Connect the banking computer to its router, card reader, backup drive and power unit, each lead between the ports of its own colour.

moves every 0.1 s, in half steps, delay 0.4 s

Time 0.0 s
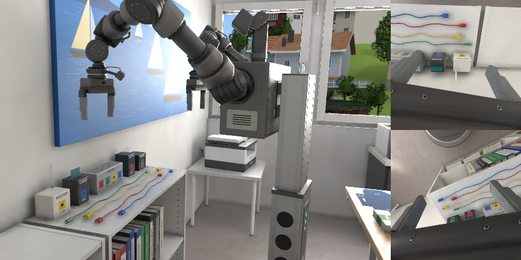C509 R502534611500600500453500412110e518449670 L420535524500600500453500412110e466448485

hold
B501500506
B505500520
L501500498 B509500538
L497502495 B513501552
B515501560
R497500495 L499502496 B515501561
B514501554
B511500542
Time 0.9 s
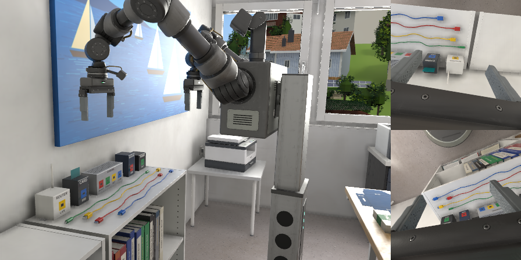C509 R498534607500600499460499408110e511449668 L422535514500600500460500408110e470448480

B506500525
R503500505 L501498504
L500498506
hold
hold
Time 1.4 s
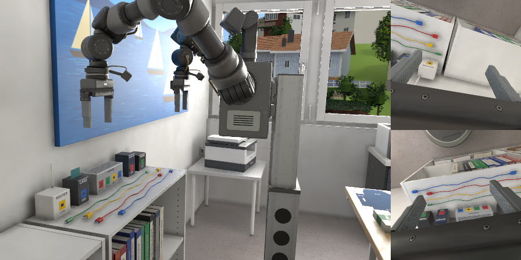C509 R486534593500600500479500402110e486449655 L431536487500600500479500402110e485448463

R500500500
hold
hold
hold
R498500508500512500460e509490507 L504500487501498502460
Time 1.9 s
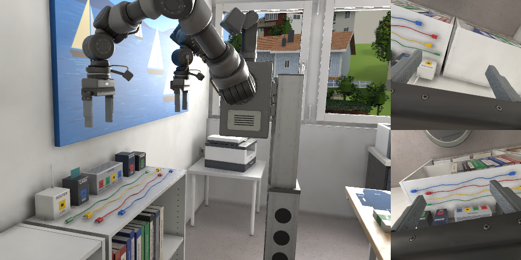C509 R486534594500600500479500402110e485449654 L431535487500600500479500402110e486448462

R493500517501530498460e514484516 L506502464503496503460
R488498528499552498460e510492532 L513508431505492505460
R486498536497570497460e504504547 L520516406508490508500
R481500545497586497460 L527530395510488509460
R480500548497592495460 L535546398512490510460e571564424
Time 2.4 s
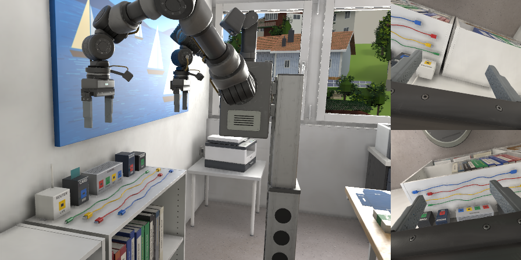C509 R486534595500600500473500404109e485449655 L431536485499600501480500402110e487448461

R477500552497596497466 L539562405512492508460e571566433
R477500552497596497500 L542576418513494506466e563578439
R475502551494594498500 L541590437513498504500e551588446
R476506549494594500500 L538604454514502502500e541586456
R475520551496596501500 L534614476514506502500e527572470
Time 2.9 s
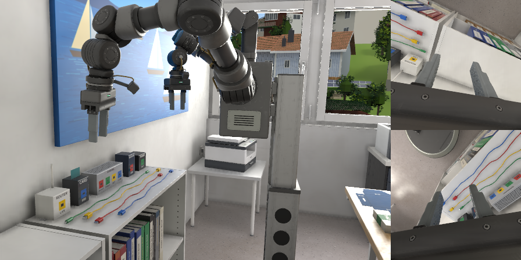C509 R481534605503600496418500443038e487450667 L438543461492599509488508401046e502460444

R475534551496594501500 L530618496515510500500
R473554553496594501500 L522618517515514500500
R473568553495594503500e499528533 L515616535513520499500
R473574553497594503500e499522525 L506608554512524501500
R475572551496596505500e494534521 L500602566510528501500
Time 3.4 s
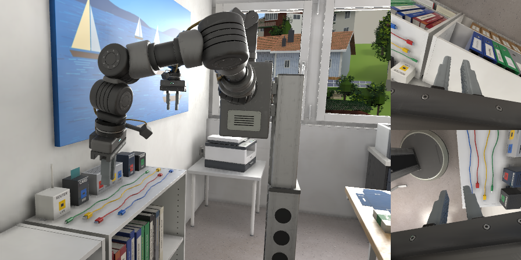C509 R475537618498600491403500524026e489455683 L447569449489597523487521403019e514481431

R477572552496596505500e488548522 L493584585510534501500
R477572554498594506500e485548517 L484562601508540502500
R474572555498594506500e483548510 L475536611505546505500e446618531
R474572555501594504500e482544503 L470516616502550507500e427590544
R476574558501596504500e482528491 L463504618498556508500e408562553
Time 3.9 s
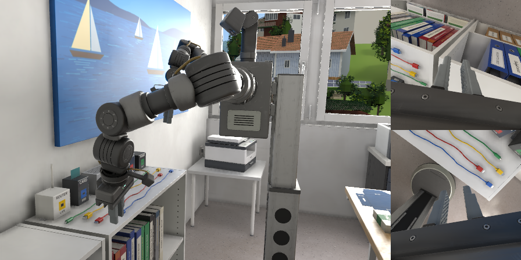C509 R468554631488599494454500589026e488464692 L450597461496593535467532411019e509501429

R478574556503596505500e481530486 L458502615493560509500e394538566
R480572557503594505500e480542490 L447502608488564513500e383514575
R481572555503594505500 L437502599485566517500e381496585
R480572557505596505500 L426502585478568519500e384482594
R482574557505596504500 L418504571473568522500e391468600
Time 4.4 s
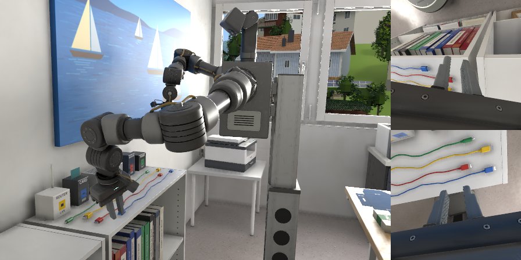C509 R462573645484598506536500593026e483475694 L442604490508593537431532435019e493528438

R483574553506594502500 L409506551470566525500e401456603
R484572551506592502500 L402510533466562526500e415450603
R485566546506582502500 L400512518464556525500e428450602
R489562539504570501500 L402512510464550523500e442452598
R493548525502548501500 L423508501472536519500e461464574
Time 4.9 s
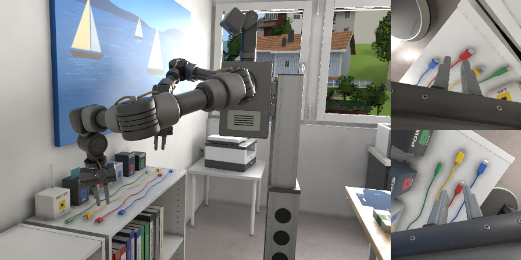C509 R457592660493598521594500534026e479489692 L424606512508599514402511484019e464527460

R496532513502526501500 L449506498482524514500e479480546
R499514504502510501500 L476504495492510508500
hold
hold
L502502501500500500500
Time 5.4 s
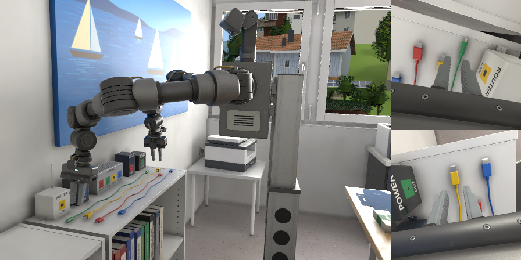C509 R454608670507597525597500475026e477504692 L401608516490598486404494526019e446515485

hold
R500500500
hold
R500506500 L501506498
R501514504 L499514498
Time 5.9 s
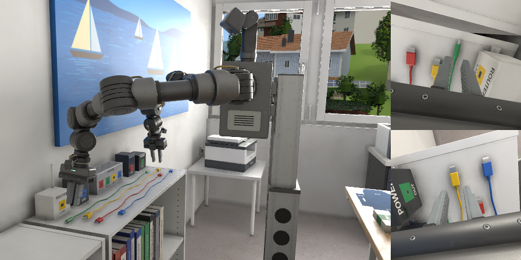C509 R454609670507596525596500472026e476505691 L399608515487598484405492529019e445514487

R501528511500502500500 L497528497
R503540513 L495538496500498500500
R504546514 L493544494
R503542511 L493542494
R504532509 L497534495
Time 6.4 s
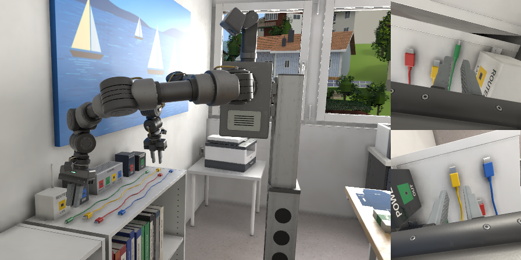C509 R454611670507597525596500472026e476506691 L399610515487598484405492529019e445515488

R503522505 L499520496
L499510498
hold
hold
R500500500499500502474 L502498501500500500481
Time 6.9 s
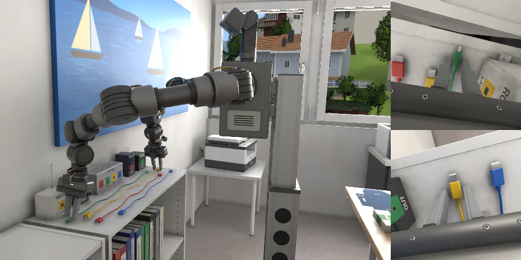C509 R454621673508596525596500471026e477514692 L398620514488598484404493528019e445521490

hold
L500498500
hold
hold
hold
hold
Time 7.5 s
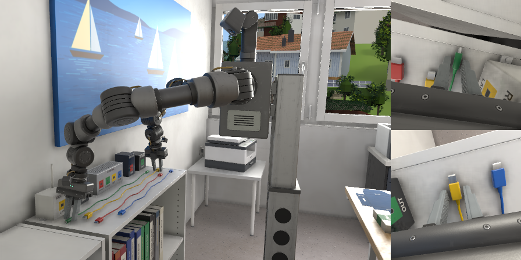C509 R455622673507597525596501471021e477515692 L397621514487598484404492528017e445522490

hold
R504484499 L502492501
R509466496500494500500 L504482499500502500500
R528442483500476500500 L507472498500506500500
R547428465501458498500e502440509 L514464496500512500500
R557426443501442498500 L528454495498522499500
R559432423501430498500 L541444495496534499500
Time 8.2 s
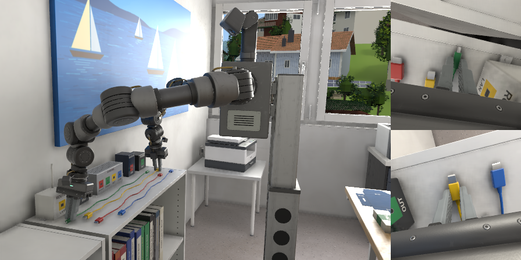C509 R455621673507597525596501471015e477514693 L397621514487598484404492528010e445522490

R552444404500426500500e472456436 L552446498496544499500
R538456392500426500500e462442404 L558452500497548497500
R523468382500424500500e461452385 L563458505497552497500
R507478377501424498500e468472383 L565464512496552499500
R487488376500426500500 L569470521494552498500
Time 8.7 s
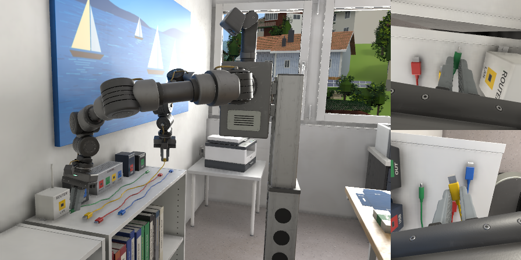C509 R466604662497597526599500511015e477501692 L403610513485598484410493543010e447515482

R469496379500426500500 L566472531494552498500
R451508385498428499500 L565478541496554499500e496462507
R436516395498436499500 L559484548496554501500
R417522410498454501500 L556490553496550501500
R405528426498474501500 L550494560496544501500
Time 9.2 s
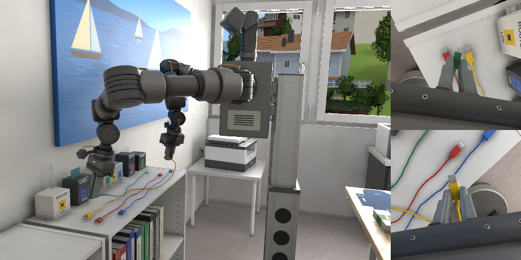C509 R470596632481596518570500571015e468492665 L419600515479597489438496579010e452507472

R392536449498490501500 L544498566498536499500
R388542471 L537500567498528499500e470498564
R388546494499500502500 L529502558500518500500e474488563
R398544509e500556485 L523502546500510500500e478478562
R426538513e502558501 L514502531
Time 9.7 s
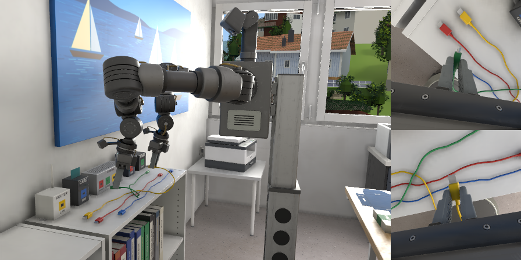C509 R455600608476597508531500595015e466498650 L433596526475597495476499597010e450502477

R453526514e502546507 L509500521
R478514511e501526504
R492504506e501510504 L503500503
hold
hold
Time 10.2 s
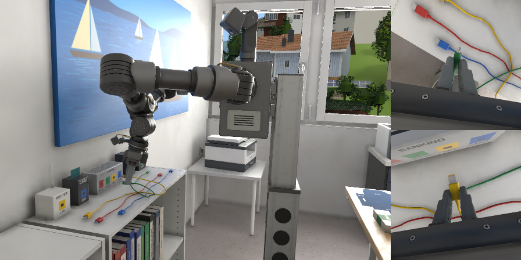C509 R427611603475597507527500596015e466510645 L441596541474597498494500600010e444499492

hold
hold
R490500506
R481500509
R476500510
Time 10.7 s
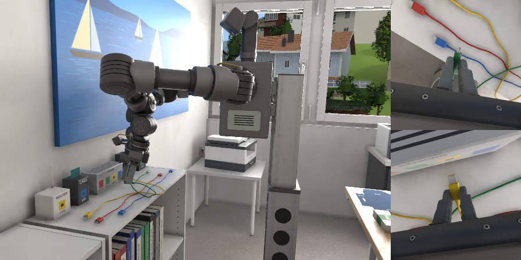C509 R424613604475597507528501596015e466514645 L442596542474597498494500600010e443499493

R477500508
R477500508
R478500506
R476500506
R473500509
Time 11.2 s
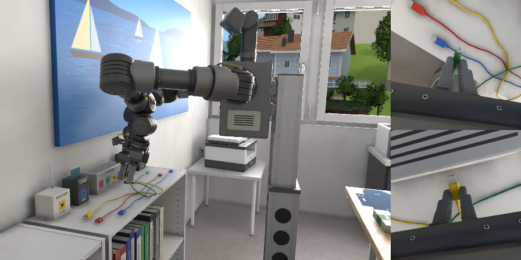C509 R421613606475597507528500596015e466514645 L442596542474597498494500600010e443499493

R470500510
R468500512
R472500511
hold
hold
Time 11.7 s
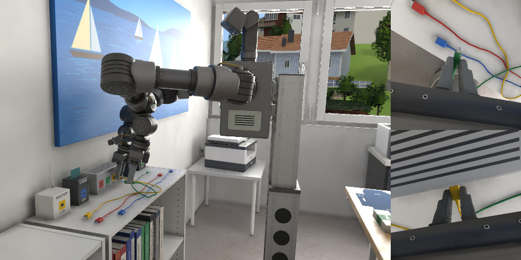C509 R416613607476597506528501596015e467515643 L442596542474597498494500600010e443499493

R481500507
R490500506
R497500503
R502500501
R502500501
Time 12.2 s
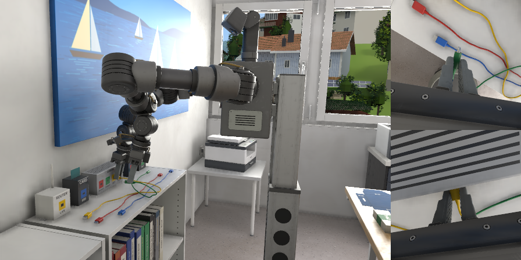C509 R416613607477597506528500596015e467516642 L443596542474597499494500600010e443499493

hold
hold
hold
R502500501500500500513
hold
hold
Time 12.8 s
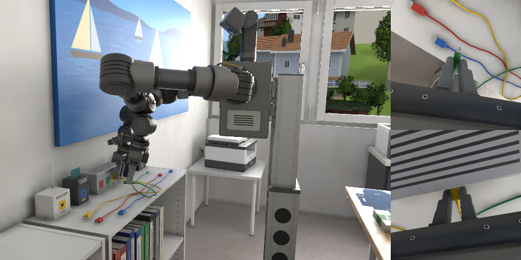C509 R416613607475597507528501596015e466515644 L442596542475597498494500600010e443499493

hold
R502496501 L501500502
R504486499 L504500509
R508472500500502500500 L509500519500502500500
R522454510500510500500 L518500538500504500500
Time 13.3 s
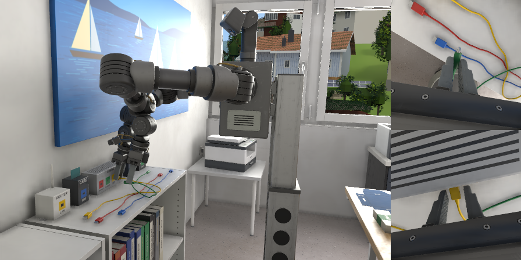C509 R416614607475597507528501596028e466515644 L442596542474597498494500600010e443499493

R540442528500522500500 L524502556500508500500
R561454557500540500500 L525502573499514498500
R574472583501558498500 L526504586499518496500
R581490597501568498500e504480574 L517508594499522496500e492504587
R584496602501572498500 L505512595501524496500
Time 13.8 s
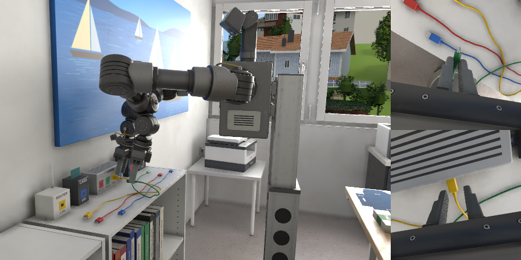C509 R419607608475597508533501595028e466511647 L444597547475597499496500600010e442499498

R586500601501574498500e512454555 L487514592501524496500
R589502599501574498500e514458556 L470516585499522496500
R590500602501574498500e520476570 L454520576499520496500
R590502602501572498500e523482573 L440526564501516496500
R590510602501574498500e527488574 L431534553501510498500
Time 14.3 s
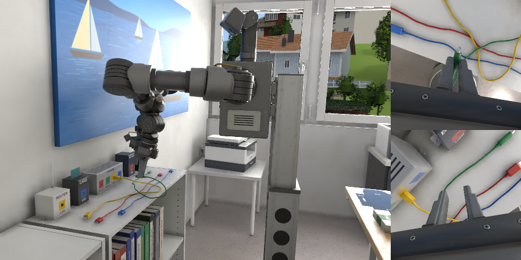C509 R439601630483597519576501565028e467505665 L448599570478598503514501599010e439501520

R585514596501572498500 L426534544502506501500
R574528579501560498500 L434536529
R558536562501546498500 L444532522
R533532536501528498500 L459526512
R515524514 L474520505
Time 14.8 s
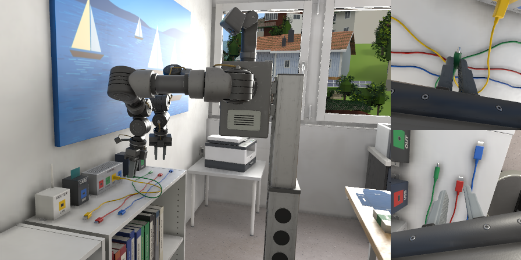C509 R461602656498597525600501505028e473497682 L434605588482598505528501596010e440506531

L487510501
R501504498500500500500
hold
L500500500
hold
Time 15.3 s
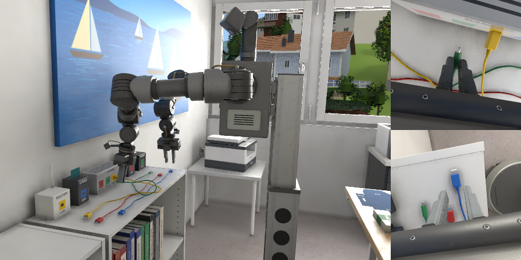C509 R471609667506597525597500477028e478504695 L423612592482598506529500596010e440512536

L500500500
L491500502
L478498504
L469498508
L464500511
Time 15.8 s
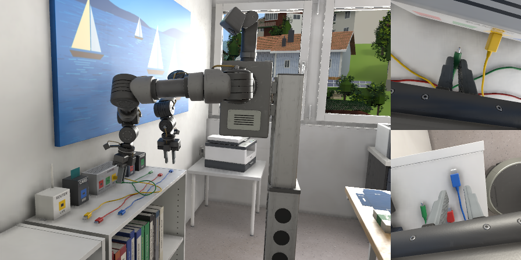C509 R471609667506597525597500477028e478504695 L422612592482598506528500596010e440513536

L468500510
L475500508
L478498506
L476498506
L471498508
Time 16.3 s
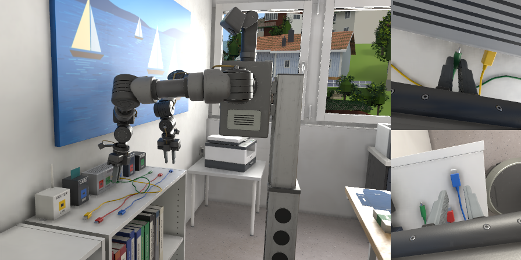C509 R471609667506597525597500477028e478504695 L416612594482598506528500596010e441513538

L466500509
L468500510
hold
L471498508
hold
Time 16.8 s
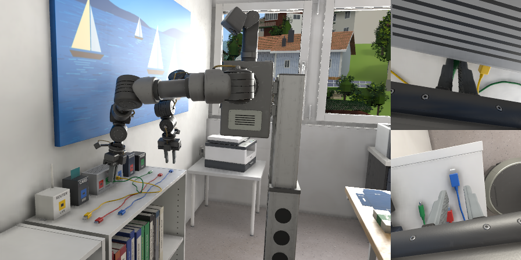C509 R472609667505597525597500477028e478504695 L412612595484599505529500596011e442514542

hold
L482498505
L491498504
L498498501
L502498501
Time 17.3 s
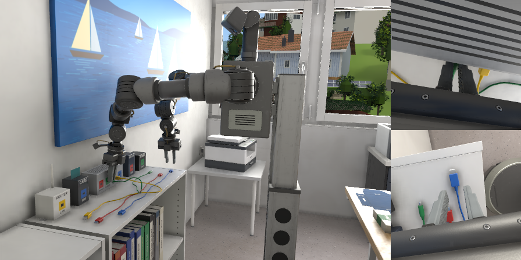C509 R472609667505597525597500477028e478504695 L412612595485599504529500596011e442514543

L502500501
hold
hold
hold
L504498499
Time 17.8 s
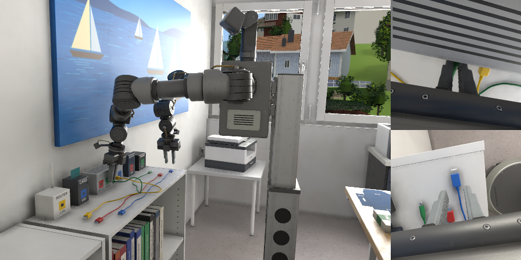C509 R471609667506597525597500477028e478504695 L412612595482598505529500596011e441514541

hold
hold
L506500500
hold
hold
L502498501500500500500
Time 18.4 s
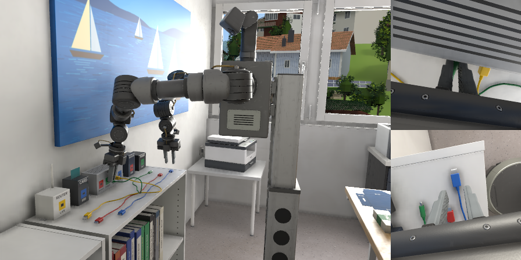C509 R471610667506597525597500477028e478504695 L412612595481598506528500596011e441514540

hold
hold
hold
L500500500
hold
hold
hold
L500500500500500500518
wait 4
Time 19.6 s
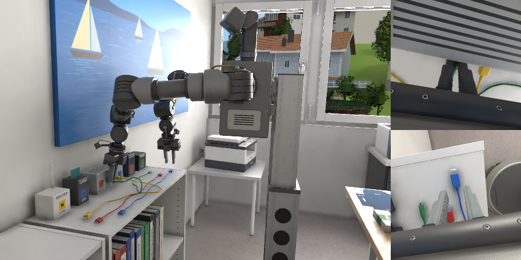C509 R471609667506597525597500477028e478504695 L412612595481598506528500596011e441514540

hold
L502496499
L507486498
L512472493499498498500
L517454478500490500500
L519446455500476500500
L516458421499454502500
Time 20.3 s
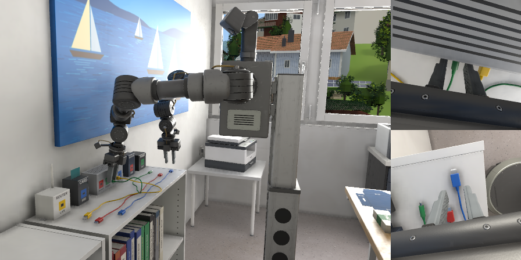C509 R471609667506597525597500477028e478504695 L412612595481598506528500596029e441514540

L513476396499438502500
L511492380499430502500
L510498376499426502500e498486425
Re499498502 L512502375499424504500e501478430
L512500377497424503500
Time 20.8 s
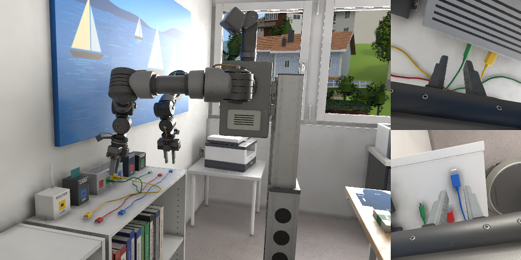C509 R471609667506597525597500477028e478504695 L416602586480598502511500599029e439507531

Re499500502 L514500375498424501500e508478434
L514500375498424501500e511478430
L512504377498426501500e515494425
L512514383498428501500e517510426
L513528400496440501500
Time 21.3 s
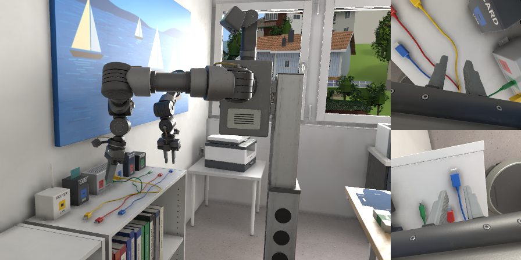C509 R471609667506597525597500477028e478504695 L419601554480597488448500586029e439504510

L510536426496456501500
L506532458498474499500
L502522486
L501510498500498500500
hold
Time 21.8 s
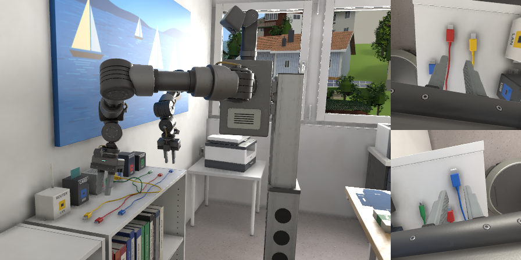C509 R471609667506597525597500477028e478504695 L422604524490597477408500538029e443504492

hold
R501506502 L501506498
R501514504500502500500 L499514498
R502526507 L498528493
R502538509500504500500 L494538490499498502500
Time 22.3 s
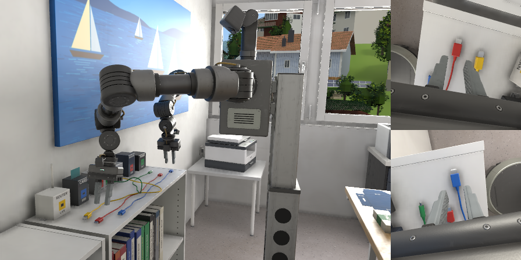C509 R471609667506597525597500477028e478504695 L423609519493597475404500527029e444507490

R503544511 L495542488
R503540511 L497540489
R502532507 L498532493
R503522505 L499520496
L501510498
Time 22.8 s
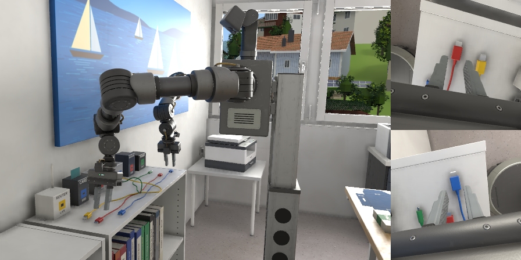C509 R471615668506597525597500476028e479508695 L422614517493597475404500527029e444511490

hold
R500500500
R500500500500500500472 L500500500500500500472
hold
hold
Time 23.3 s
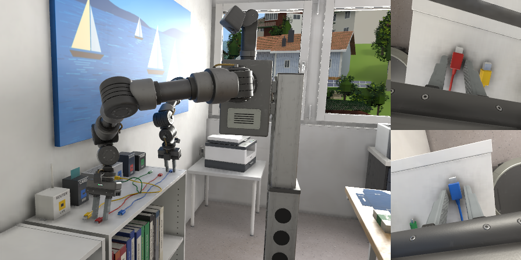C509 R472622670506597525597500475028e479514696 L422621515493596475404500526029e445516490

hold
hold
hold
hold
hold
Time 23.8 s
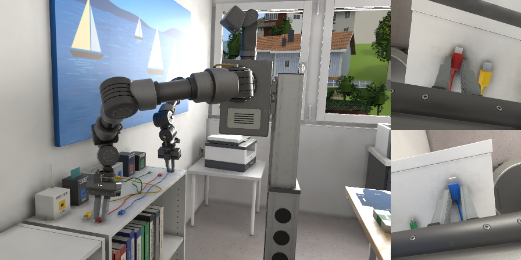C509 R472622670506597525597500475017e479514696 L422621515493596475404500526017e445516490

L498498499
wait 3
R502484499 L502484501500502500500
R505466495500494500500 L508466500500508500500
R517438484500474500500 L524440503500526500500
R529418469500452500500 L545422509500546500500
R533414441500436500500 L561418525500564500500
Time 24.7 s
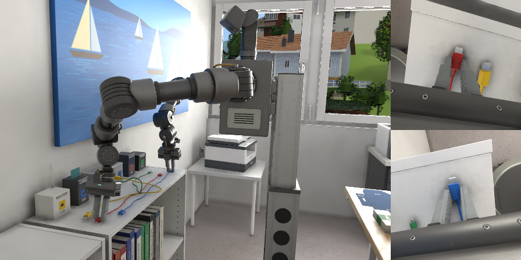C509 R472622670506597525597500475017e479514696 L422621515493596475404500527017e445516490

R528424416502424501500e461438423 L573426543501576498500e502446494
R512442397502418499500e451434385 L573444566499582498500e490456528
R494458386501416498500e458444376 L565458589498584499500e477454566
R475478383501418498500e470472392 L549476607500582500500e471466588
R457492386498420499500e480494416 L534488617501582498500e478486594
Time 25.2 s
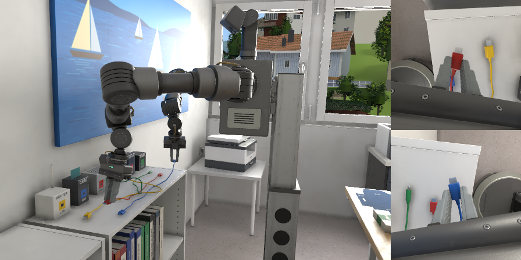C509 R478604661496597525599501511017e478502694 L432604519483596479420499560017e446505484

R438504395498420499500e488506445 L514502622499582498500
R421512405498422501500e493520467 L493512623500580500500
R404522419498436501500e495536488 L469522618502568501500e492538543
R394530439498454501500 L448528606502554501500
R388538462500476500500 L429536590502530501500
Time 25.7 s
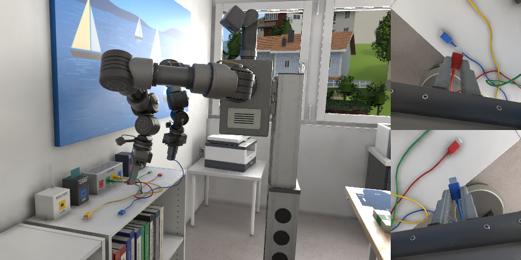C509 R472597632481597517566499576017e468492666 L445596544474596495482500598017e442496500

R385540480 L418540577502512501500
R390544498 L412544561
R401544512 L413544544
R425538516 L432536527
R453526514 L455524512
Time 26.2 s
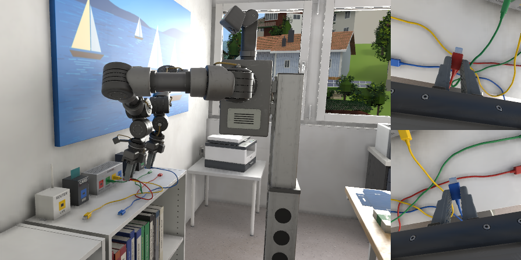C509 R447604615476597508528499596017e467500660 L433603571475597507528500596017e439504514

R481512509 L479512502
R495504505499500502500 L494504500
hold
hold
hold
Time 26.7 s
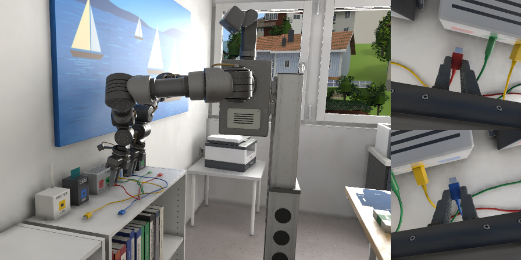C509 R428613617476597508528499596017e466509656 L416612580475597507529500596017e439512523

hold
R491500504 L489500501
R481498507 L480498505
R475500509 L475498508
R475500509 L475500508
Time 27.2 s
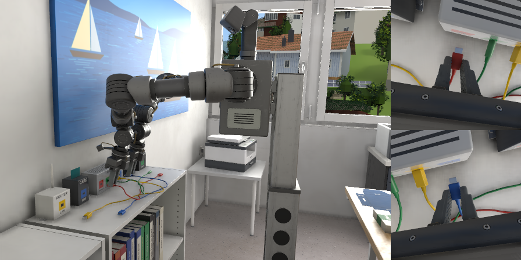C509 R427613618475597507528500596017e466509657 L416612580475596508529500596017e439513523

R478500506 L476500506
R480498505 L480500505
R480500505 L479498507
R473500507 L475498508
R466500509 L466498509
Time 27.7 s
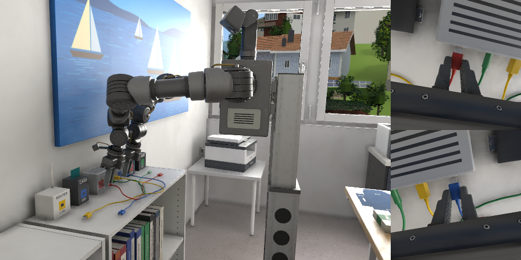C509 R422613620475597507528500596017e466510656 L411612582475596507528500596017e439513525

R463500513 L464498511
R464500511 L466498509
R470500510500502506500
hold
hold
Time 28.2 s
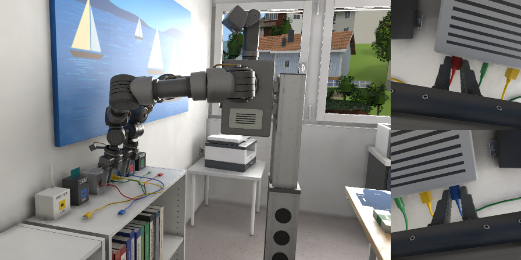C509 R420613620478597507528499596017e466511654 L409612582477597507529500596017e440514528

R481500507 L480498505
R488500505 L489498503
R495500503 L496498501
R502500501 L500498500
L500498500
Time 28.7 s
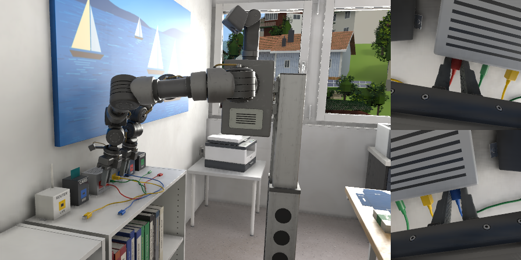C509 R419613620478597507528500596017e466511654 L408612582477597507529500596017e440514528

hold
L500498500
hold
hold
hold
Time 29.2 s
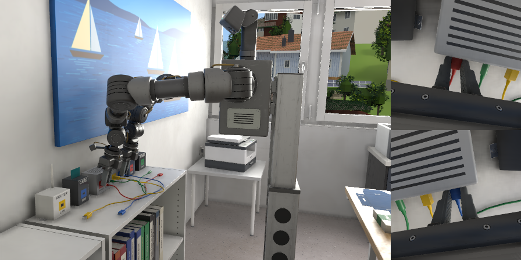C509 R419613620476597507528500596017e466510656 L408612582475597507529500596017e439514526

R502500501500500500511 L502498499500500500511
hold
hold
L500498500
R500498500 L500498500
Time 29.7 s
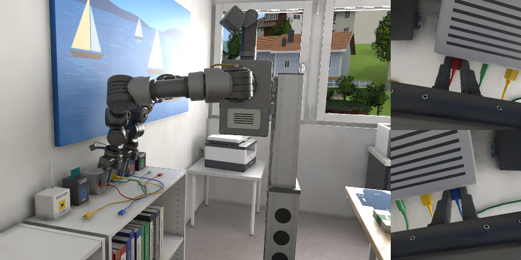C509 R419613620475597507528500596017e466510656 L408612582475596508528500596017e440514526

R502488499 L502488499
R508474500500502500500 L507474496500498500500
R520454503500510500500 L518454486500490500500
R532444511500520500500 L528444473500476500500
R545454525500540500500 L534454451500456500500
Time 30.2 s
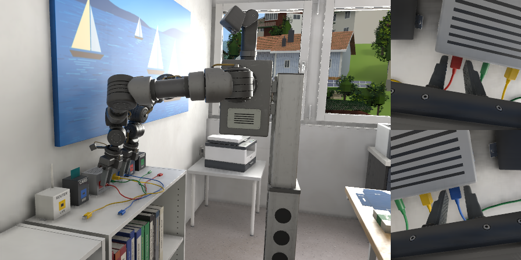C509 R420613620476597507528500596028e466510656 L409612582475597508529500596028e440513526

R554472538500558500500 L541476437500438500500
R557488547502570499500 L541492428498426499500e498490477
R558498552501574498500e504498522 L541498426498422499500e498478491
R558502552501574498500 L542500424498422499500
R561500550500574500500 L544500425499424498500
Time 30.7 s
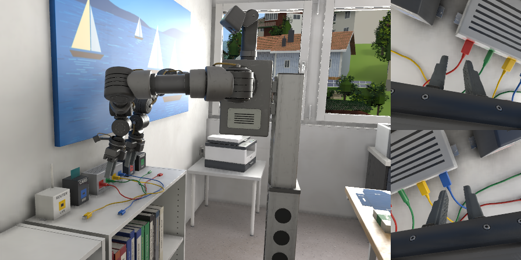C509 R427602623477597512547501588028e467503661 L415601575473596502506499600028e439507520

R563500549500574500500 L544502425501424498500
R561502548501572498500 L544502425500424500500
R560508546501574498500 L544508425498422499500
R558514545502572499500e506514524 L543514429498426499500e501442496
R551528539501560498500 L539526440501436498500
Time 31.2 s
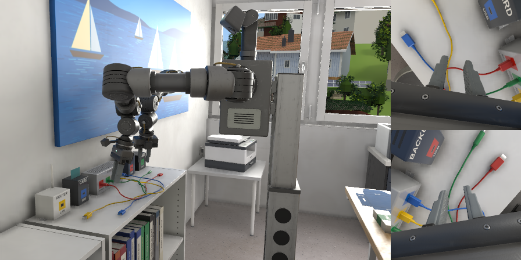C509 R442601636489597523591501541028e468504668 L426601556479597485442500582028e439505514

R538534529500544500500e498472501 L527530454500450500500
R522532517500526500500e495472488 L518534472501470498500e504526487
R505518504 L506524485500488500500e500510500
R502512499 L499512496e499506502
R501506502500500500500 Le500506500
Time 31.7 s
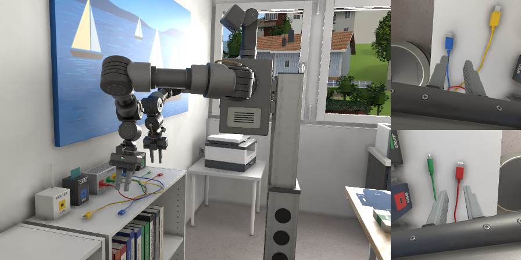C509 R457605647504597525599500483028e471508677 L436604538491597475405500532028e440500509

L501498504
hold
hold
hold
R498498499500506500500 L499506498
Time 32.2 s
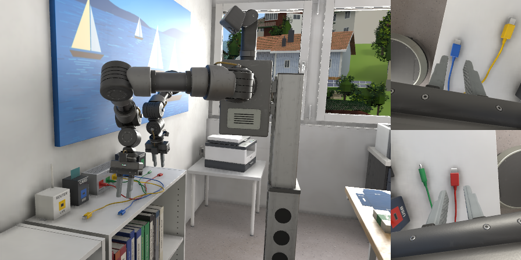C509 R459609649506597525597500475028e470505676 L438609536494597475403500523028e440504507

R498500501500512500500 L499514498
R498508506500520500500 L500528494
R498516508500524500500 L499540489
R499528510500520500500 L497544487
R501538511500514500500 L497542489
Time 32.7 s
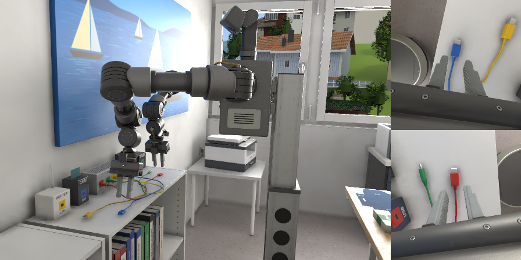C509 R458609649507597525596500473028e470505676 L438610536494597475403500524028e440504507

R505542512 L498532491
R506540510 L500522494
R504532507
R503520505
R501508502
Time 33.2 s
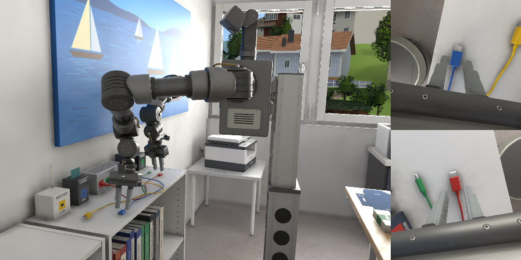C509 R458616651511596524591500458028e471511677 L437620533494597475403500524028e440511506

hold
R500500500
R500500500498500499472 L500500500500500500472
hold
R500500500500500500500
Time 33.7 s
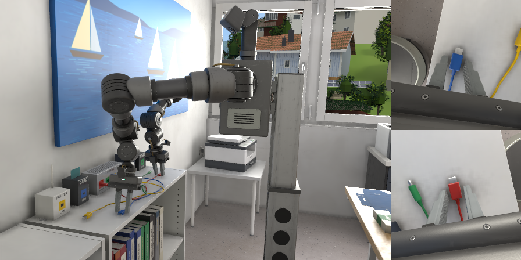C509 R459622652511597524591500458028e471516678 L437621532494597475403500524028e441514505

hold
hold
hold
hold
hold
R500492500500498500500 L500492500500502500500
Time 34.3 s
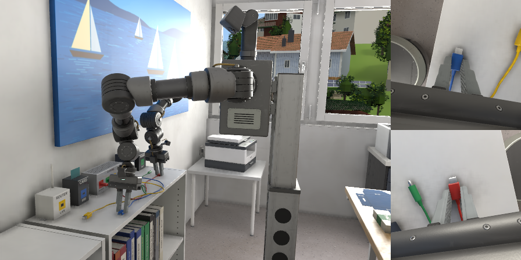C509 R459622652511597523591500458017e472516678 L437621532494597475403500524017e441514505

R500484500500492500500 L500482500500506500500
R498470499500474500500 L499466502500518500500
R498458499500454500500 L497452503500534500500
R496448499500436500500 L492442508500552500500
R495446496500424500500 L484440514500564500500
R489448489500418500500e499442498 L473448524500570500500e502450494
R484454483500418500500e500446494 L460462530500572500500e502464492
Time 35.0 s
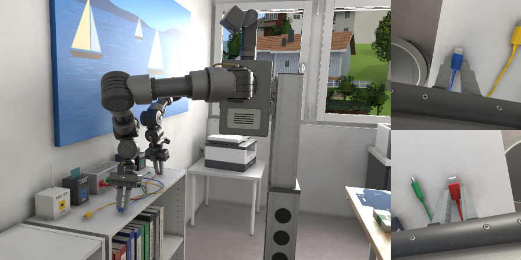C509 R459619652509597524594500465017e471513678 L437618532492597475404500529017e441511505

R472468475500418500500e500460492 L450478536500574500500e502490486
R458484472500418500500e499476496 L446490539500574500500e505508481
R448500477500416500500e504498509 L442502538500576500500e502508486
R447510487500418500500e508522529 L440508535500574500500
R449520496499422502500e511524534 L443516534500572500500
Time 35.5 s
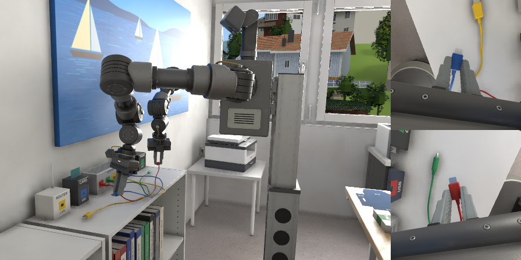C509 R456606650492597524595500530017e471500678 L431605537480597483434500575017e441499502

R450526501499430502500 L445522532502570501500
R457530505500450500500e506510514 L452528524502560501500e501534488
R463528504500472500500e506530516 L460530516501546502500e502536492
R474524503e505538518 L475528509499528502500e500532500
R486516504e505532512 L486518506500512500500e499516502
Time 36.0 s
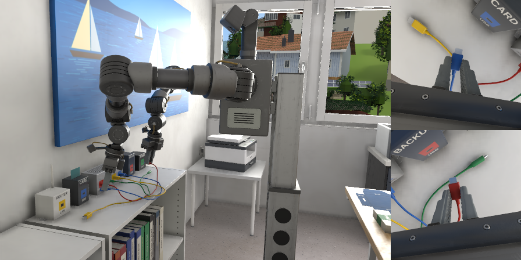C509 R444606645478597514551500586017e472500682 L417605546475597498494501600017e441501500

R497508503 L495508505
R501502502
R500500500500498500500
hold
hold
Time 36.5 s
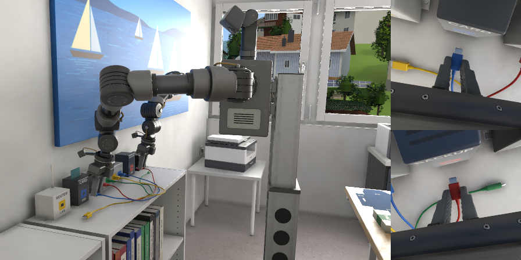C509 R436612646476597508529500596017e473507685 L408612551475597507528500596017e442508499

L500500500
R495498503 L495500503
R486498504 L484500504
R479500507 L478500506
R475500508 L473500507
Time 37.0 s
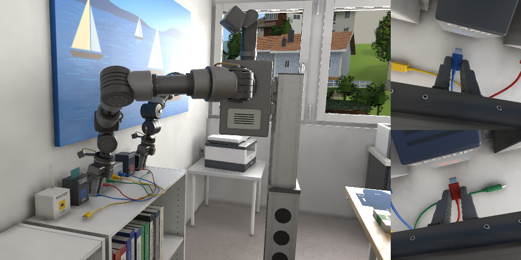C509 R436613647475597508528500596017e474507685 L407612551475597507528500596017e441508499

R475500508 L475500508
R478500506 L477498508
R482500505 L479498507
R478500506 L476500506
R471500508 L469500508
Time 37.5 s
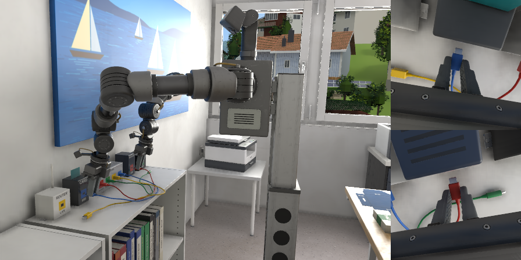C509 R432613648476597508528500596017e473508685 L403612552476597507528500596017e441509501

R464500511 L464500511
R464500511 L462500510
R464500511
hold
hold
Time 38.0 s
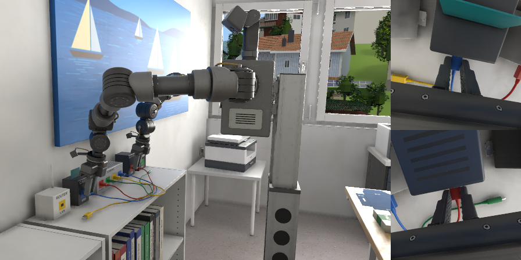C509 R429613649477597507528500596017e473508683 L401612553478597507529500596017e441509505

R479500507 L480500505
R489500503 L489500503
R496500501 L496500501
R500500500 L500500500
R502500501 L500500500
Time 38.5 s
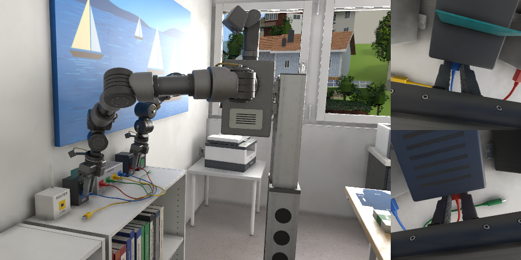C509 R428612649478597507528499596017e473509683 L399612553478597506529500596017e440510507

hold
hold
hold
hold
hold
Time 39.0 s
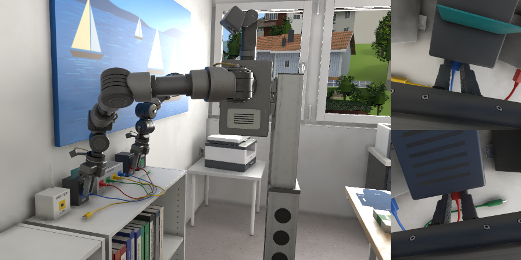C509 R428613649476597507528500596017e473508684 L399612553476597507528500596017e440509504

R504498499
hold
hold
R502498501500500500500
hold
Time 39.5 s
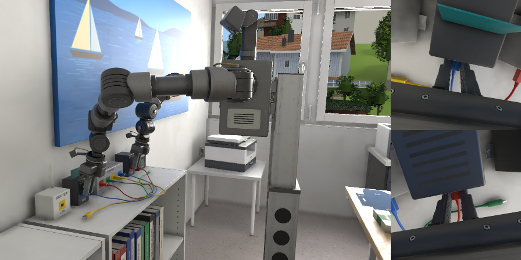C509 R428613649475597507528500596017e473508684 L399612553476597507528500596017e441509504

hold
hold
R500500500
hold
hold
hold
R502500501500500500510 L501500498500500500510
R502500501500500500509 L501500498500500500509
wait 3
R502492499 L502492501
R507480498 L506478500
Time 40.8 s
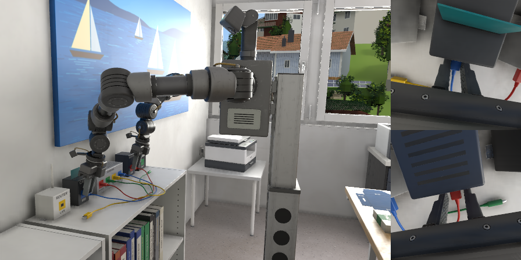C509 R428613649475597507528500596026e473508684 L399612553475597507529500596025e441509504

R513462497500506500500 L512460495500494500500
R520446502500516500496 L516446486500482500500
R523448506500534500500 L519450476500464500500
R524466511500552500500 L516466465500444500500
R523484515501566498500 L513486460500432500500
R522496519501572498500 L509496459500426500500
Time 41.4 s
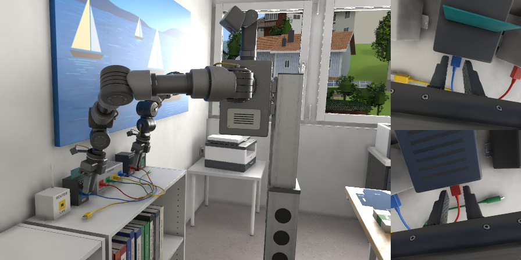C509 R430609649475597508529500596026e474506685 L401609552475597507527500596026e441507502

R522500519500574500500 L512502458498424499500
R522500519500574500500e498508493 L514500458498424499500e497502512
R522500517500574500500e492486477 L515498461500424500500e498500508
R524500517501574498500e490482476 L515498461500424500500e497500503
R523502515501574498500e493484479 L516504459500422500500e497500510
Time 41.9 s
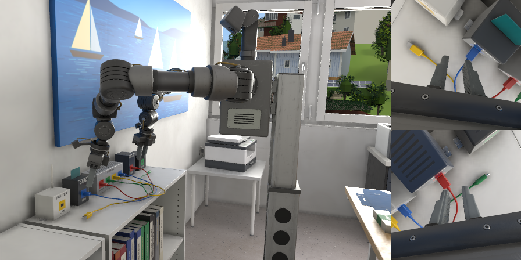C509 R436601652481597518569500572022e473502685 L405601544475597495479499598026e442503498

R523510515500574500500e497502489 L516510459498424499500e497500510
R517524515500566500500e496512491 L514522464498432499500e498512508
R510534515500554500500e495516488 L510532472500444500500e500524500
R504534507500534500500 L507536481500464500500e499532502
R501526502500516500500 L503528488500482500500
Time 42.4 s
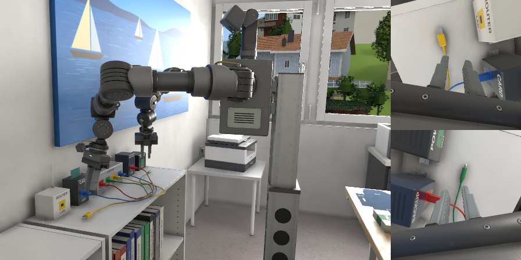C509 R441601656497597525599500514022e472501680 L408601533484597480422499562026e441504500

R500514500 L503516497
hold
hold
hold
hold
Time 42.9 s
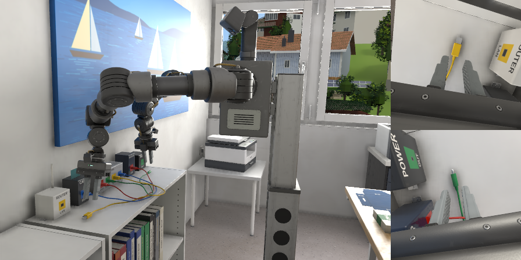C509 R444608659507597525597500474022e471505678 L411608527494597475403500525026e441509501

hold
hold
R498500501
hold
hold
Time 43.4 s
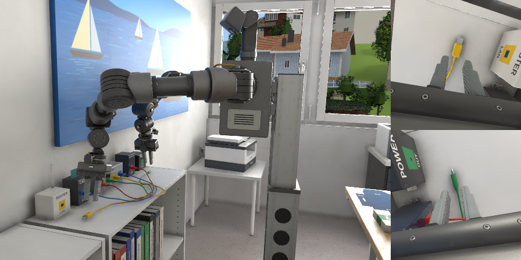C509 R444609659507597525597500474022e471506678 L411609527494597475403500524026e441510501

hold
R500506500 L499506498500502500500
R501514502 L499514496500504500500
R502528507500498500500 L498528493500506500500
R502538509 L496538491500508500500
R501544511500498500500 L497544489500506500500
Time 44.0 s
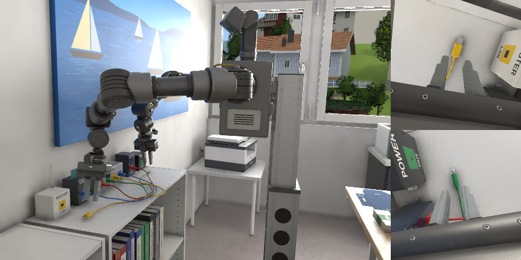C509 R443609659507597525597500474022e471506678 L411609527494597475403500525026e441510501

R501542511 L497542489500504500500
R502532509 L496532491
R503520505 L498520493
R503510503 L501510498
hold
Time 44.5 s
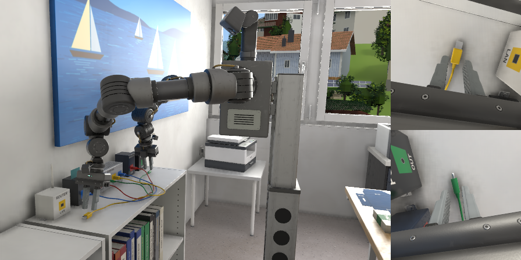C509 R444618661507597525597500475022e471511678 L410618524493597475404500529026e442514501

hold
R500498500500500500478 L500500500500500500474
hold
hold
R500500500
hold
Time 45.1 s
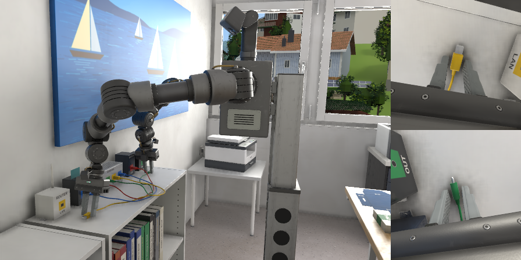C509 R444622662506597525597500475022e471515678 L410621523492597475405500530026e442518501

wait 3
R500492500500498500500 L500492500500502500500
R500484500500492500500 L500484500500508500500
R502468501500474500500e502460509 L500472500500526500500
R506454500500454500500e503450518 L500462500500546500500
R512446501500434500500e513454537 L500454500500564500500
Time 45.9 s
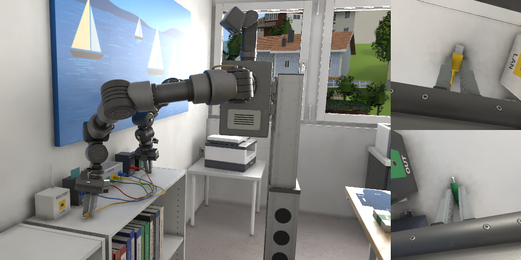C509 R444622662507597525597500475010e471515678 L410622523492597475405500530015e442518501

R521448506500424500500e520460549 L501452496500576500500
R525452515500418500500e526450557 L500450494500582500500
R531464523500418500500e533470567 L501456488500582500500
R528476535500418500500e547488584 L493470481500582500500e529480425
R519490543498418499500e554502590 L481488478500584500500
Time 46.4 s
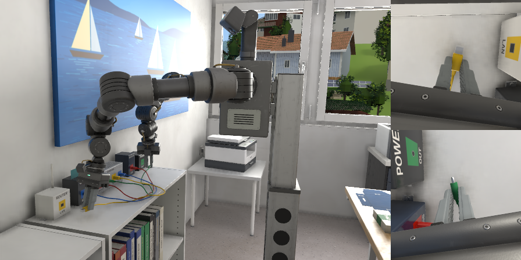C509 R445613662499597526600500505010e472507682 L409614523485597478418500557015e442511496

R500506546498418499500e560518589 L471510486501584498500
R482518543500422500500e556524574 L461520497500580500500e514518473
R474532534500438500500e537526546 L465530505500566500500e509534484
R469534521499456502500 L471532508502548501500
R477530508500474500500 L482528505502526501500
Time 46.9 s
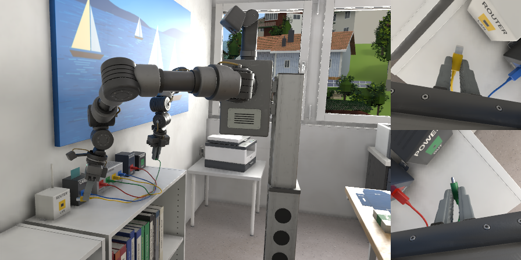C509 R452605669482597518570500571010e482500701 L408605520475597494477501597015e448503480

R487518503 L489518501
R496510501 L498508501499502502500
hold
hold
hold
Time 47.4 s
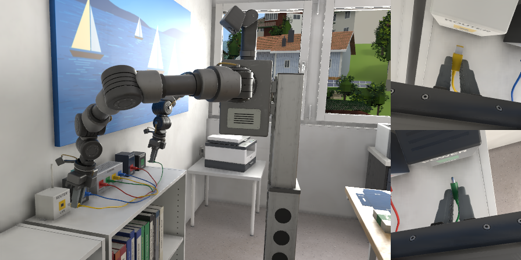C509 R446612676476597507529500596010e490506711 L400612520475597507527500596015e450509477

hold
R491498504 L489500501
R481498507 L480498505
R475500508 L475498508
R475500508 L473500507
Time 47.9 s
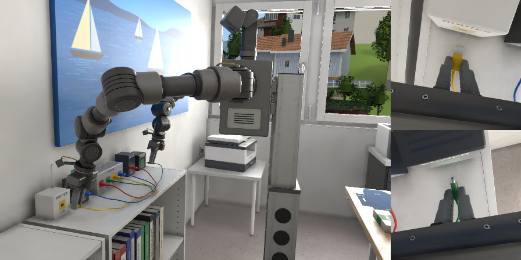C509 R445613677476597507528500596010e490507711 L400613521475596507528500596015e450509477

R477500508 L475500508
R479498507 L478500506
R479500507 L478500506
R473498507 L473500507
R468500510 L468500510
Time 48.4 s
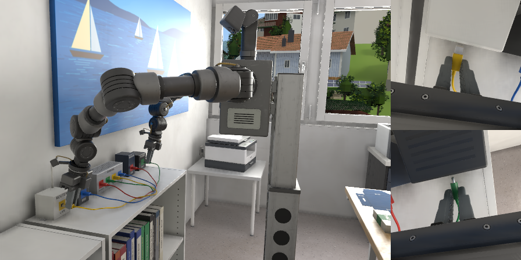C509 R440613678476597507528500596010e489507710 L394613522475597507528500596015e448510481

R464500511 L464500511
R464500511502502507500 L466500509
hold
hold
R480500505 L480500505
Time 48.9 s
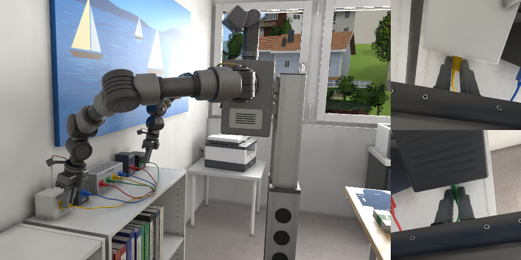C509 R438613679478597506528500596010e488508708 L391613523476597507529500596015e446511486

R489500503 L489500501
R496500501 L496500501
R501500498 L501500498
R502500499 L502500499
R502500499499500502500
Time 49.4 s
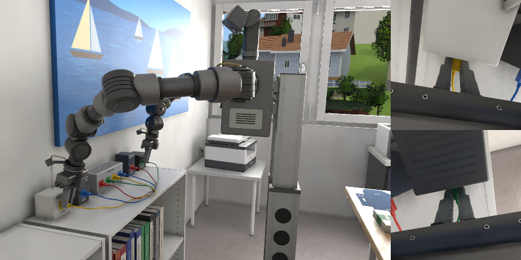C509 R437613679478597507528500596010e487508708 L391613523477597507529500596015e446511487

hold
hold
hold
R502498499500500500513 L502498499500500500513
hold
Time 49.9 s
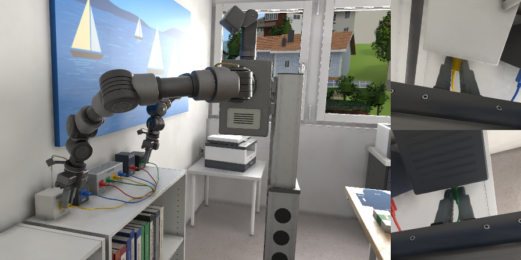C509 R437613679475597507529500596010e488508709 L391613523475596507529500596015e446511484

hold
hold
R500498500 L500498500
R502488501 L500488500
R504474499 L504474499
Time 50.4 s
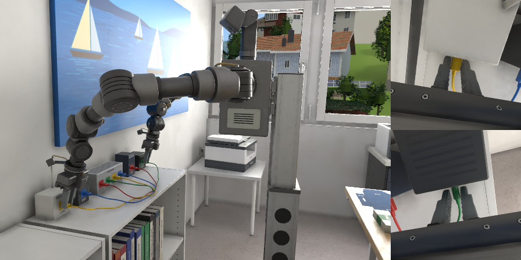C509 R437613679475597507529500596023e488508709 L391613523475596507529500596026e447511484

R516448496 L516448494
R531428492500500500527 L531428492500500500522
R552414485 L550414485
R567414481e526436520 L567414481
R572424479e523442515 L572424479
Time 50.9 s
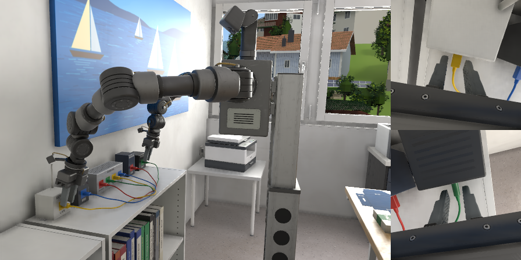C509 R438609679475597507528500596023e489506710 L392610523475597507528500596028e447509482

R570440480e522452512 L570438478
R554464484 L552464483
R534484491 L534484491
R514496496 L516496496
hold
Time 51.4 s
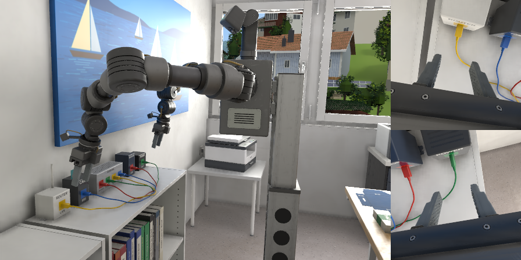C509 R453589674475596507528500596050e495492715 L406589518474596508529500596050e454497469

R500502500 L500502500
hold
hold
hold
hold
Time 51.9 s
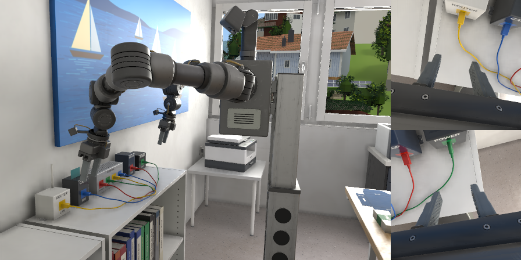C509 R459585673475597507529500596050e497488716 L413585517475596507528500596050e459494463

hold
hold
hold
hold
hold
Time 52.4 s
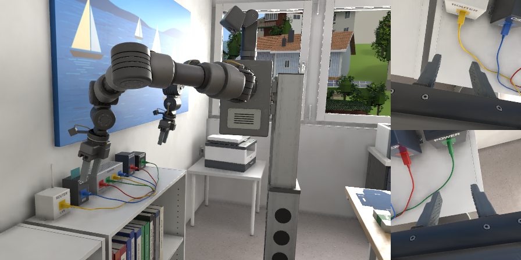C509 R459585673475597507529500596050e497488716 L413586517475596507528500596050e459494463

hold
hold
hold
hold
hold
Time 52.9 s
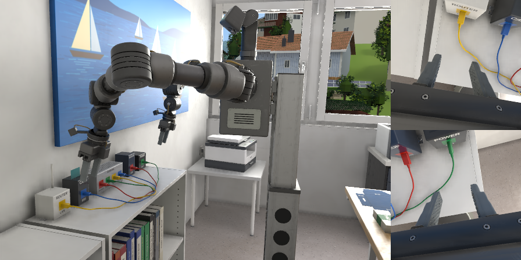C509 R459585673475597507529500596050e497488716 L413586517475596507528500596050e459494463

done
